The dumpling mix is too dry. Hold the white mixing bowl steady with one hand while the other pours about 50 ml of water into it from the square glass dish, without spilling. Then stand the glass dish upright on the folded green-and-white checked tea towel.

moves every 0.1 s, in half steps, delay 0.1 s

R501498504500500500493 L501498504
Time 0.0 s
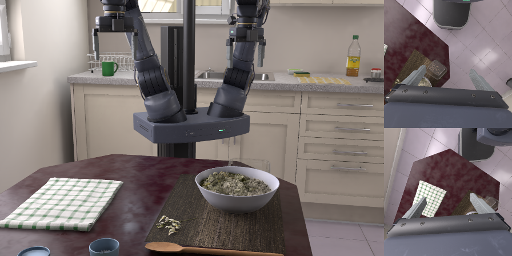C514 R441529588500600500590500543110e437477666 L547536609500600500590500543110e566481686

R506500501
R512504499500502500485
R528510496
R545518490502504500477
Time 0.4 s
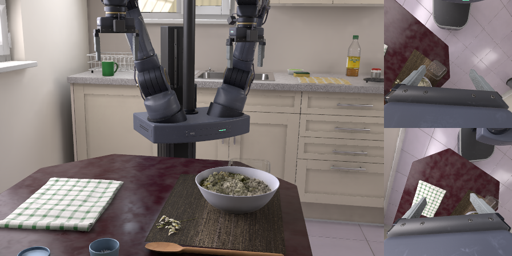C514 R442530588500600500591500542106e437477666 L547536610500600500590500543110e566481686

R564528484502508500500
R579536479502510498493
R591542478502510498500
R593544476503510497492
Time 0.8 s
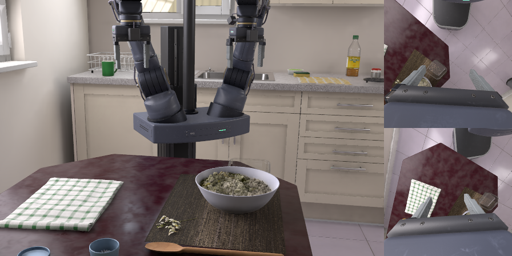C514 R457537584501600502593498537080e437478660 L547536610500600500590500543110e566481686

R595546475503510497500
R595546477503512497493 L500500502
R593548478503512497500
R591552478503514497492
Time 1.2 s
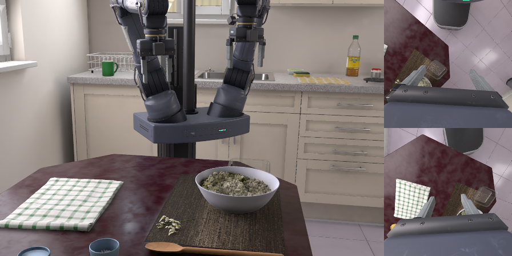C514 R477547578503600505596496529065e440481647 L547537609500600500590500543110e566481686

R591554478502514498500
R592554480502514498492
R590556480503514497500
R588562481505514497493
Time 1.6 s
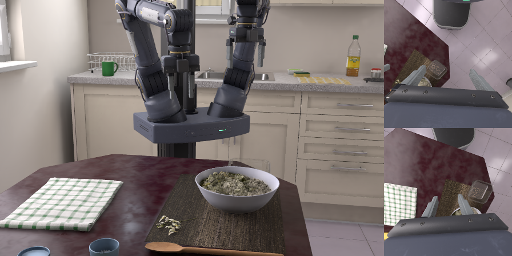C514 R496559573504600507598494519049e448486634 L547537609500600500590500543110e566481686

R584566484505516497500
R583568486503518497492
R579572487503520497500
R576576490505520495500
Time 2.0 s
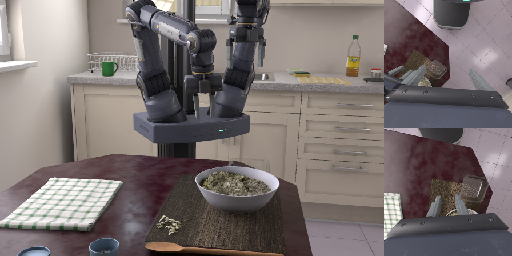C514 R514574569507599510599492507034e459493621 L547537609500600500590500543110e566481686

R568580493505520495500
R557582498505520497500
R546578502505520497500e529544465
R532568507505518497500
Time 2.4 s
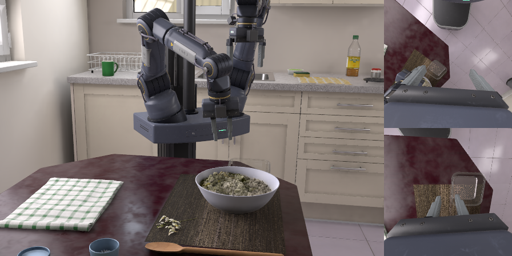C514 R528591568511598514599490491034e469502612 L547537609500600500590500543110e566481686

R518548506503514497500
R508530507502508498500
R503516505500504498500
hold
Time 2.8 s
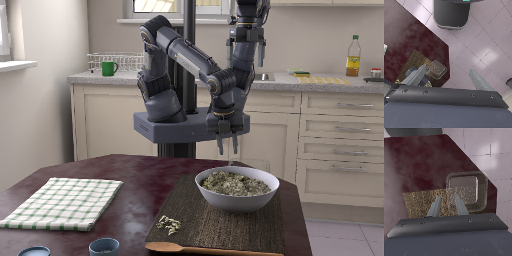C514 R531601569514598515598488482034e472508608 L547537609500600500590500543110e566480686

hold
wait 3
R500496502
hold
hold
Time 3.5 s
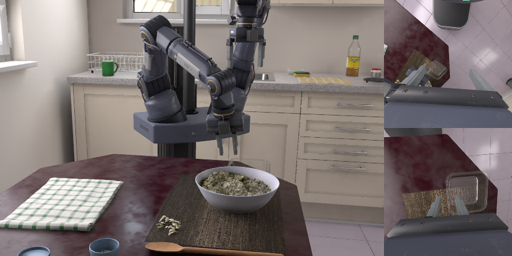C514 R531601569515598515598488482034e472508608 L547537609500600500590500543110e566481686

hold
R501504504
R503512503
R503526505
R506536507
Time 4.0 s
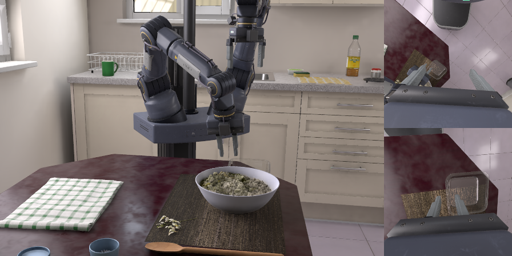C514 R532603569515598515598488482034e472508608 L547537609500600500590500543110e566481686

R506542509
R506540507
R506534507500502500500
R504528507
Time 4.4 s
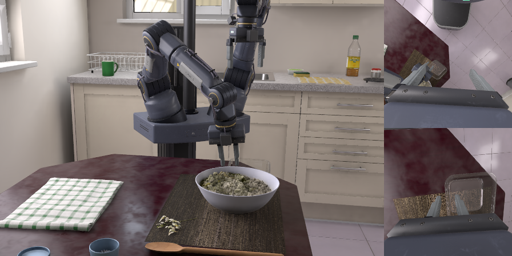C514 R533612570515598515598488482034e474512606 L547537609500600500590500543110e566481686

R503518505
R501510504
hold
R500500502
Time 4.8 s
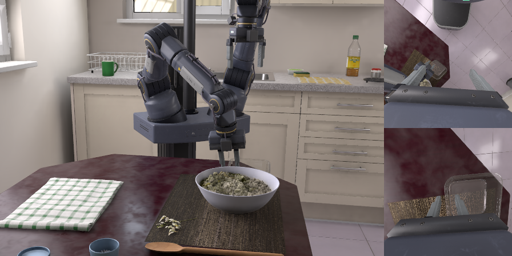C514 R534615571515598515598488481034e476514605 L547537609500600500590500543110e566480686

hold
R500498502500500500466
hold
hold
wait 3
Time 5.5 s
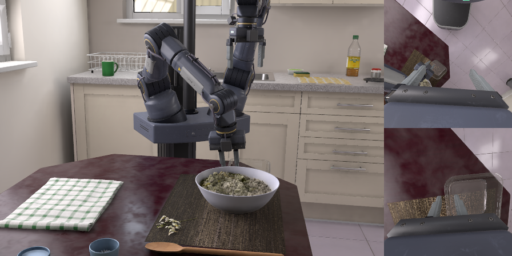C514 R534615571515598515598488481024e476514605 L547537609500600500590500543110e566481686

hold
hold
hold
hold
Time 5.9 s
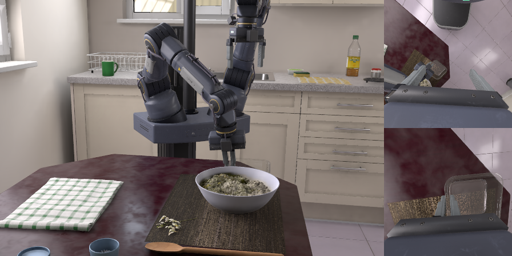C514 R534615571515598515598488481009e476514605 L547537609500600500590500543110e566481686

R500492502
R500482500 L500500502500500500490
R500466500 L502502498498500500500
R498450498 L504508489497498503480
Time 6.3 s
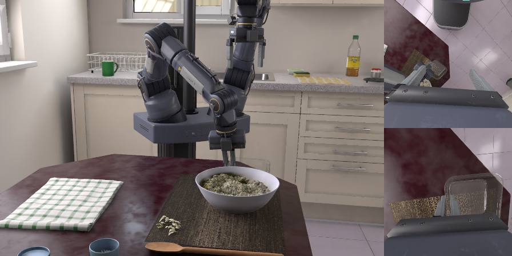C514 R533614571514598515598489481009e476514605 L547537609500600500590500543110e566481686

R493434495 L507520476497496505500
R485422487500504498500 L512534461495494505473
R473416477500510498500 L515546446492492508500
R460420466500514498500 L517554435488490511490
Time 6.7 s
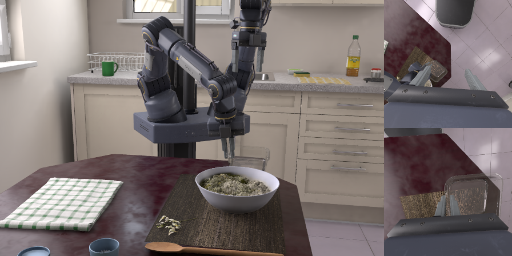C514 R532602569514598515597489480009e473508608 L548541604497600498589503545080e566482682

R445436455500518498500 L517558427486488511500
R435454445500522498500 L518564422486488511490
R427472438500522498500e465510491 L517566419485488514500
R429488438498518498500e470520484 L514566421485486514490
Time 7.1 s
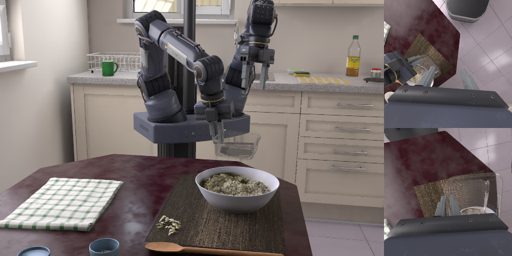C514 R521589560516598513594489468009e466504611 L552554588490599489584514552060e568488673

R432500439498514500500e477526480 L512566422485486514500
R439504444498512500500 L510566422483486516490
R447506452498508498500 L508566423481484516500
R455508461498504498500 L506568423481482516490
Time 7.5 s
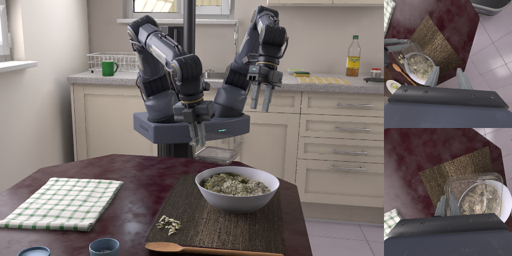C514 R506589547517598511590489457009e461509607 L555568571481596477577529557040e571498662

R462508467 L501570422480482519500
R472506475 L498570423478482521500
R482502485500502498500 L493564432478482519500
R490498492 L487558441480482519500
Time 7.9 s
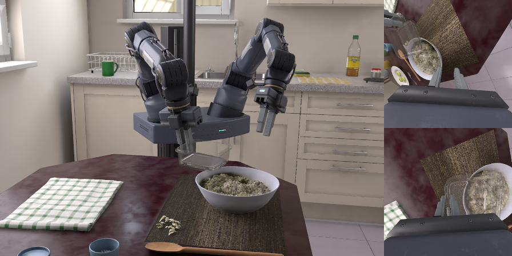C514 R498591539518598511589489456009e459514604 L555583554473589462564546562030e574509653

L486544456483484516500
L489534468486488513500
L491520479490492508500
R502494502498500498500 L494510489493494506500
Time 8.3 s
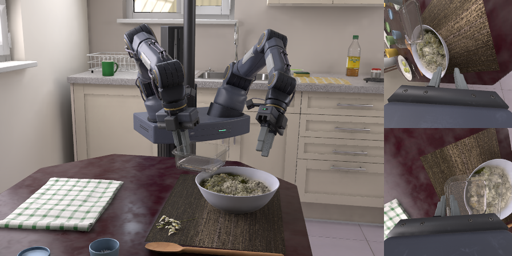C514 R497592538518598511589488455009e459515603 L553594544469580449551560562030e576519648

L495504497
hold
R500496502
hold
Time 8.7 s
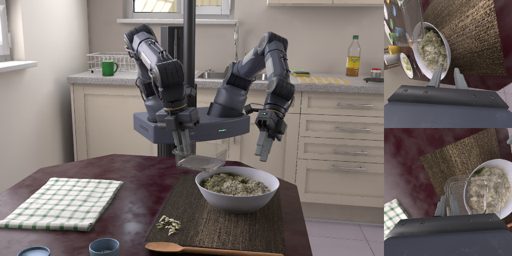C514 R497591538518598510589488455009e459515603 L552596542468578446548563561030e576520647

hold
hold
R503496503 L501496504
L501494506
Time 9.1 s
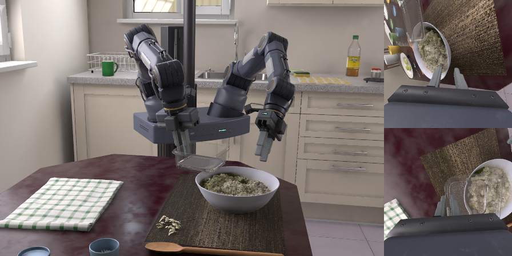C514 R497592537518598510588488455009e459515603 L552596542468578446548563561030e576520647

hold
hold
hold
R500494502498500500500 L500504500
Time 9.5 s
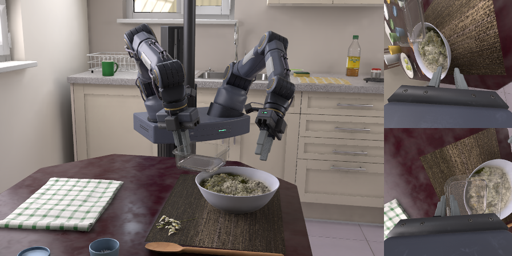C514 R497592538518598510589488455009e459515603 L552595542468578445548563561030e577520647

R500492500 L497508497
R499490496497500505500 L494518491
R498488492495500507500 L490524484
R497486488494500511500 L488528482
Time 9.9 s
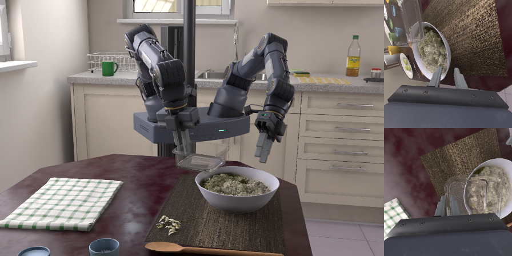C514 R496591537516598510589490455009e460515603 L551597541468578446548563561030e576522646

R495484487495500513500 L488526482498500500500
R495482485493500516500 L491522486
R496478482493498516500 L491518488
R494478481492500518500 L494510493
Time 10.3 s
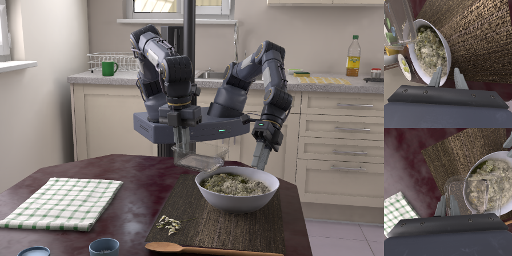C514 R495589534506600507589498455009e465515603 L549604537468577445548563561030e573529642

R494480481492500518500 L497506497500500500470
R496482480492500518500
R496482482493500516500
R497484488495500513500
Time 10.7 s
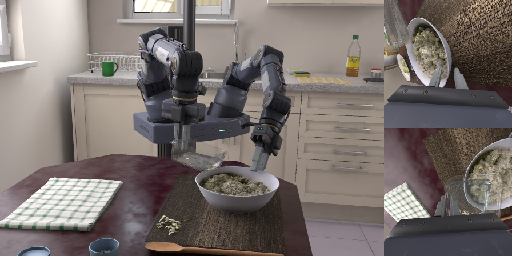C514 R494585529492600502589508455009e472518602 L548606535468577445548563561030e572532641

R498486490494500510500
R498488492495500507500
R499488494497500507500
R500492498497498505500 L498494500
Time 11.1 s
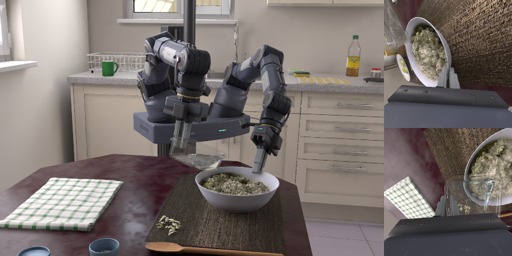C514 R493583526483599499588514455009e476521601 L548606535468578446548562562005e572532641

R500492500 L498494500496500501500
R500494502498500500500
hold
hold
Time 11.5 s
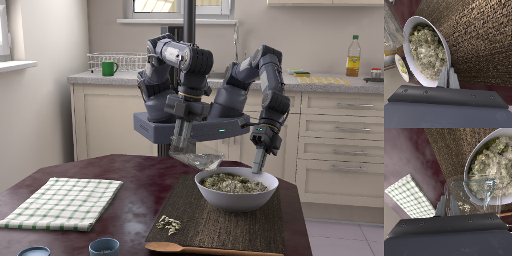C514 R493583525481598498588517455009e478522601 L548606535469579447549561562005e571532641

hold
hold
hold
L500492500
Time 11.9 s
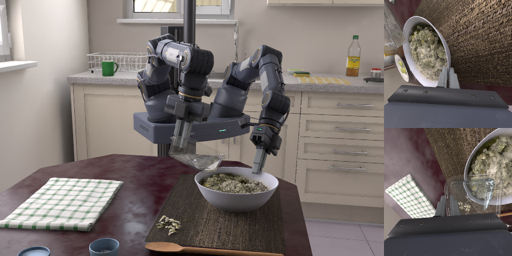C514 R493583525480598498588517455009e478522601 L548606535469579447549561562005e571532641

hold
hold
hold
R503494505498500500500
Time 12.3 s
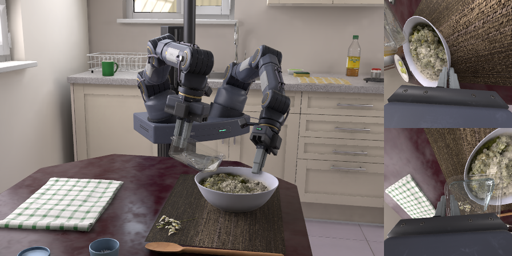C514 R493583525480598498588517455009e478522601 L548606535470579447549561563005e570532640

R505492505497500503500
R508492507495500507500
R510492506494500511500
R511494506495500513500
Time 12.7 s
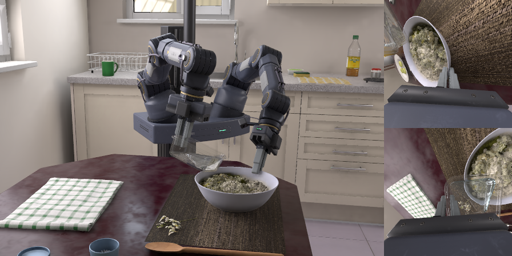C514 R494582526477597497587519455009e479521601 L548606535470579447549561563005e570532640

R511494506494500511500
R512494508494500510500
R508494507496500509500
R508494507496500509500
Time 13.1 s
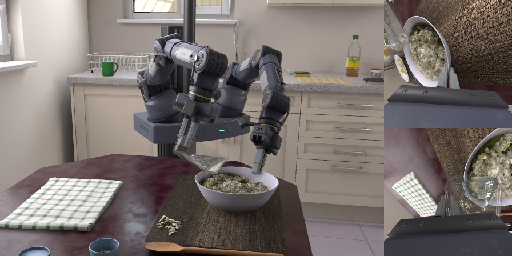C514 R496582526468595494585526454009e483521602 L548606535470579447549561563005e570532640

R508494507496500509500
R508492507496500509500
R507492505496500509500
R505492505495500507500
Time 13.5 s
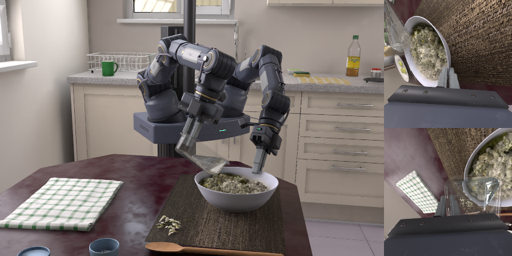C514 R497582527461592492583531453009e487522603 L548606535469579447549561562005e570532640

R505490505495500507500
R505490505496500509500
R507490505494500510500
R505490505494500510500
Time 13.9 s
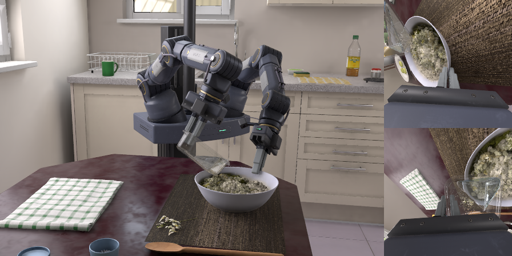C514 R498581527455589490581535453009e490523604 L548606535469579447549561562005e570532640

R505490505495500507500
R505490505495500507500
R505490505496500509500
R508492507496500509500
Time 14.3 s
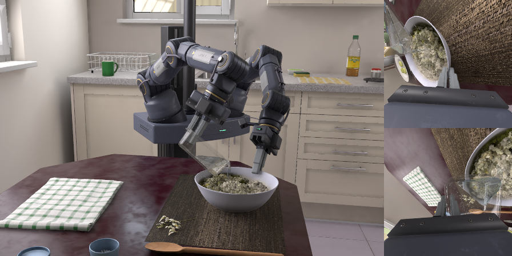C514 R499580527450585488578539451009e493523605 L548606535469579447549561562005e570532640

R508492507496500509500
R505490505496500509500
R505490505496500509500
R505494505495500507500
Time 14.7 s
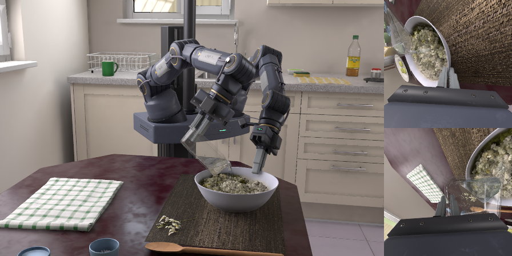C514 R501578528443581486575544451009e496525605 L548606535469579447549561562005e570532640

R505494505495500507500
R503492505495500507500
R505492505
R503494505498500502500
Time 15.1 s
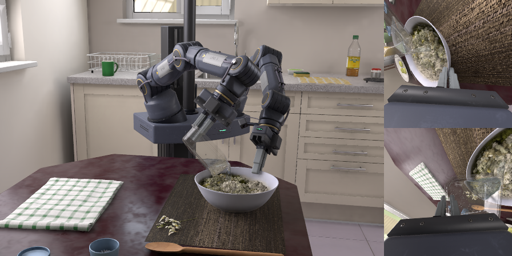C514 R501578528439577484572547450009e499527606 L548606535469579447549561562005e570532640

R501496506498500502500
hold
hold
hold
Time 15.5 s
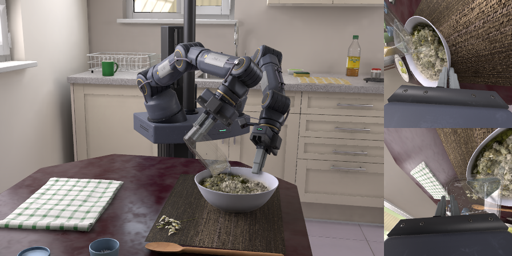C514 R502578528437576484572548449009e500527606 L548606535469579447549561562005e570532640

hold
hold
R499496504
hold
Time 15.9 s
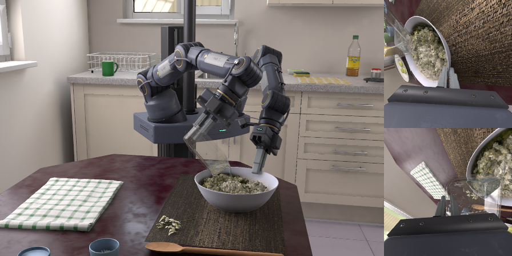C514 R502578528437576484572548449009e500527606 L548606535469579447549561562005e570532640

hold
hold
R497498503501500494500
R492502502503500487500
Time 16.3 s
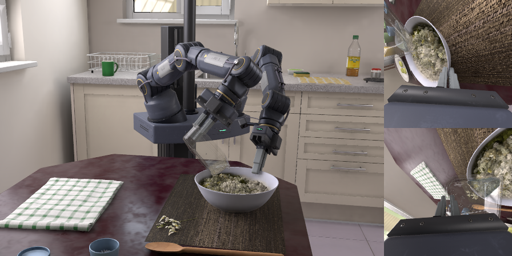C514 R502578528437576484572548449009e500527606 L548606535469579447549561562005e570532640

R485506499506500478500
R485508499506500472500
R484510499508500470500
R485510499508500470500
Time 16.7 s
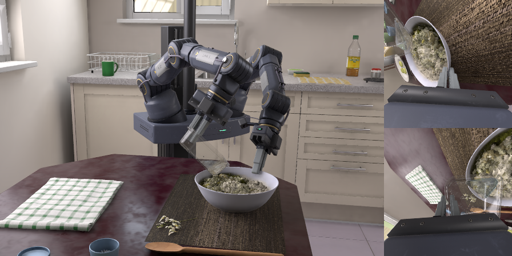C514 R499580528449585488578540451009e493523605 L548606535469579447549561562005e570532640

R483506498508500470500
R481502496508500470500
R479500496510500469500
R481500498508500470500
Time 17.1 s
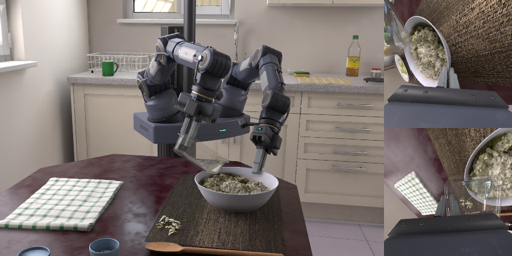C514 R496582526468595494585525454009e483521603 L548606535469579447549561562005e570532640

R482506500508502470500
R478510503508502470500
R468510505510502469500
R457506507508504470500
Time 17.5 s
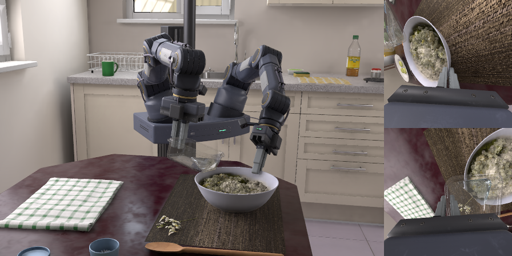C514 R491584525490599501589510455009e473521600 L548606535469579447549561562005e570532640

R441504511506508472500
R429502513505510476500 L500492502495500503527
R413502515504512481500
R403502515502514483500
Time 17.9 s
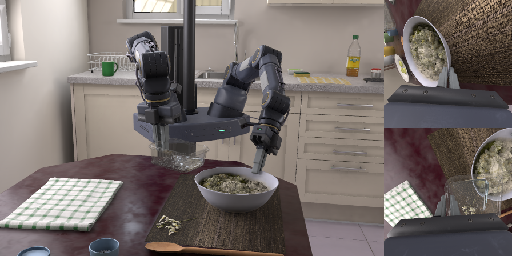C514 R479586527510599507587495451009e459520600 L548606535470579447549561562005e570532641

R397500516501516487500e424500510
R397502516500518492500 L501502504
R398502518501522496500
R392504519500524498500
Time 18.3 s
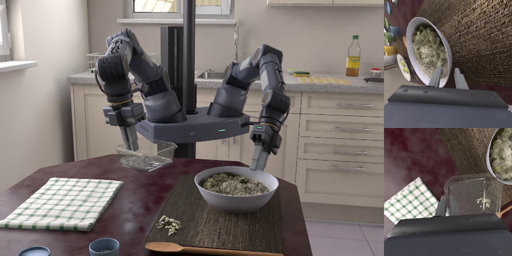C514 R458587530520598507580488441009e443518604 L548605535469578445548563561032e571532641

R394506519498528500500
R396510519498530500500 L501498504
R402516519500532498500 L502494508
R406528518500532498500 L505488511
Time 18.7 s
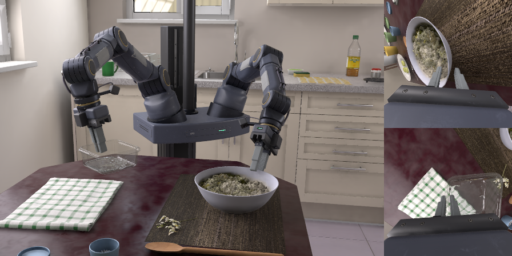C514 R436590533521598503567488426009e433517608 L548605535468577445548563561032e572532641

R421538515498530500500 L508478517
R437544512498528500500 L512468520
R455552510498520500500 L516454525
R469554507498510500500 L515444530
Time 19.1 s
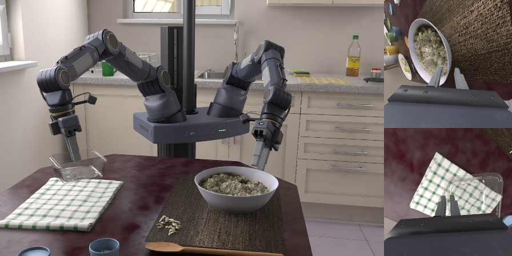C514 R418598536522598498548488413009e425520610 L549601537468577445548563561032e574527643

R482550504498504500500 L517438529
R490546502 L514436528
R497536503 L511446522
R498526502 L508456519
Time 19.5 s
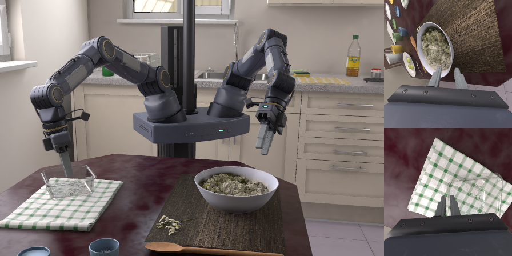C514 R413610537522598497544488411009e423525609 L553589543468577445548563561032e577516649

R500514502 L507470513
R502508502 L504480507
L503490505
hold
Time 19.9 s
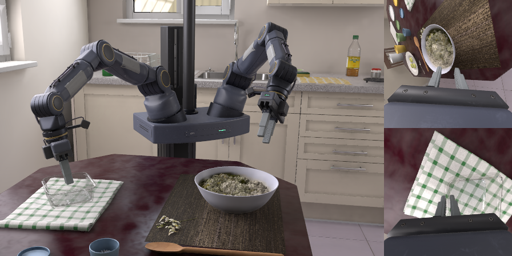C514 R413615537522598497544488411009e422528608 L554583545468577445548563561032e577512652

hold
L500498502
hold
hold
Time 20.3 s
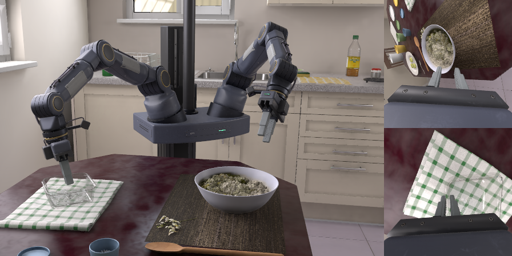C514 R413615537521598497544488411009e422528608 L554582545468577445548563561032e577512652

L500500502
L501500504
L501500504
hold
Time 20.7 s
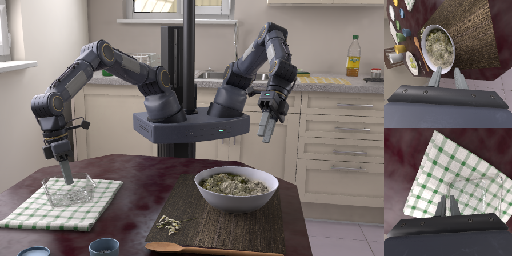C514 R413615537521598497544488411009e422528608 L554582545468577445548563561032e577512652

hold
R500498502500500500525
hold
hold
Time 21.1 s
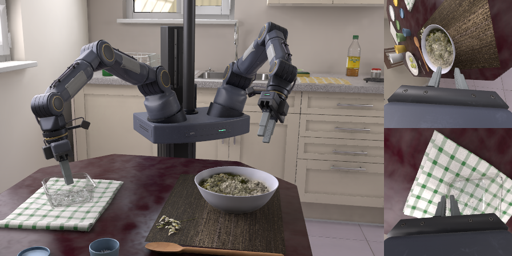C514 R413615537521598497544488411009e422528608 L554582545468577445548563561032e577512652

hold
hold
hold
R501494504
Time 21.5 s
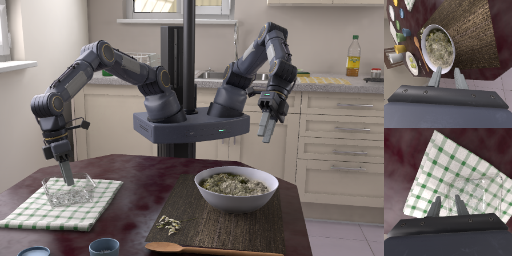C514 R413615536521598497544488411034e422528608 L554582545468577445548563561032e577512652

R499490504
R497478503
R495466503
R493450508
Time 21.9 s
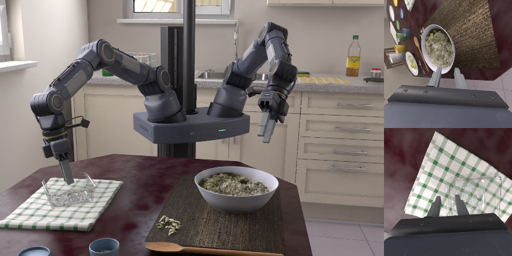C514 R413613537522598497544488411034e422527609 L554582545468577445548563561032e577512652

R495436513
R496426517
R501424522
R506432525
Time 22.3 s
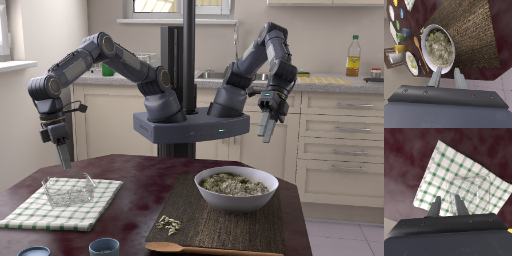C514 R411601538521598497544487411034e422520612 L554582545468577445548563561032e577512652

R507444525
R509460521
R508474517
R506484511
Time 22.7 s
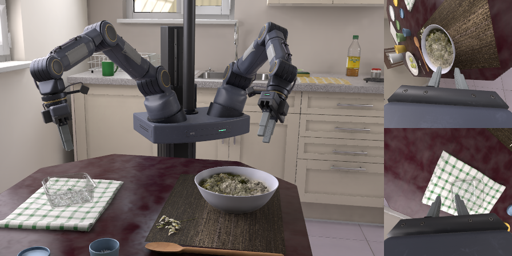C514 R412590543521598497544488411034e423511617 L554582545468577445548563561032e577512652

hold
hold
hold
hold
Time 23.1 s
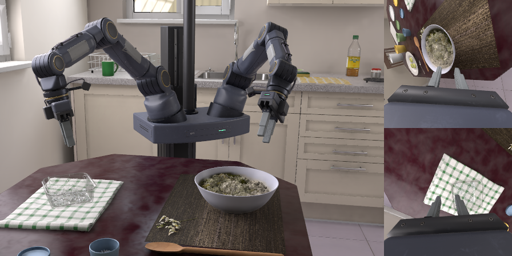C514 R413588544521598497544488411034e424510618 L554582545468577445548563561032e577512652

hold
hold
R502496502
hold
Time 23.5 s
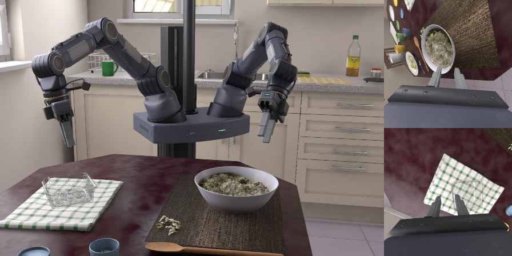C514 R413588544521598497544488411034e424510618 L554582545468577445548563561032e577512652

hold
R500498502
hold
hold
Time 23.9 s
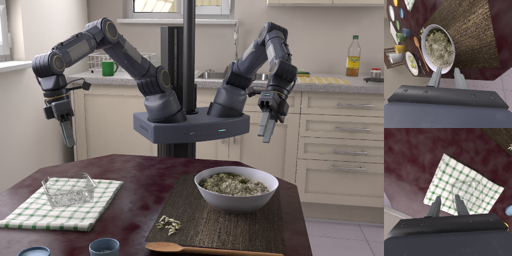C514 R413588544521598497544488411034e424510618 L554582545468577445548563561032e577512652

hold
hold
hold
hold
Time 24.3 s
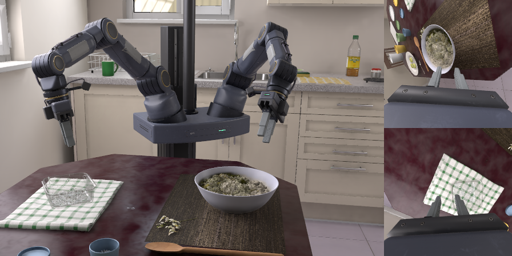C514 R413588544521598497544488411034e424510618 L554582545468577445548563561032e577512652

hold
hold
hold
hold
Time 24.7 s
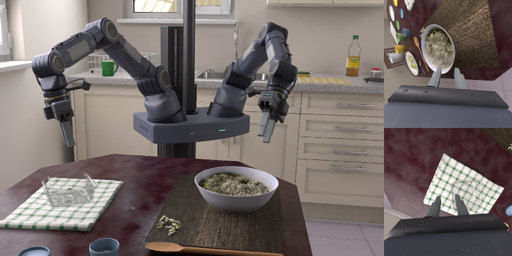C514 R413588544521598497544488411034e424510618 L554582545468577445548563561032e577512652

hold
hold
hold
hold
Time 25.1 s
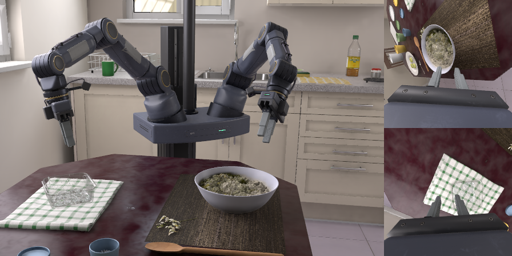C514 R413588544521598497544488411034e424510618 L554582545468577445548563561032e577512652

hold
hold
hold
hold
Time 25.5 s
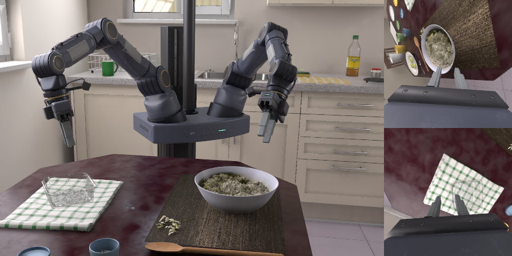C514 R413588544521598497544488411034e424510618 L554582545468577445548563561032e577512652

done
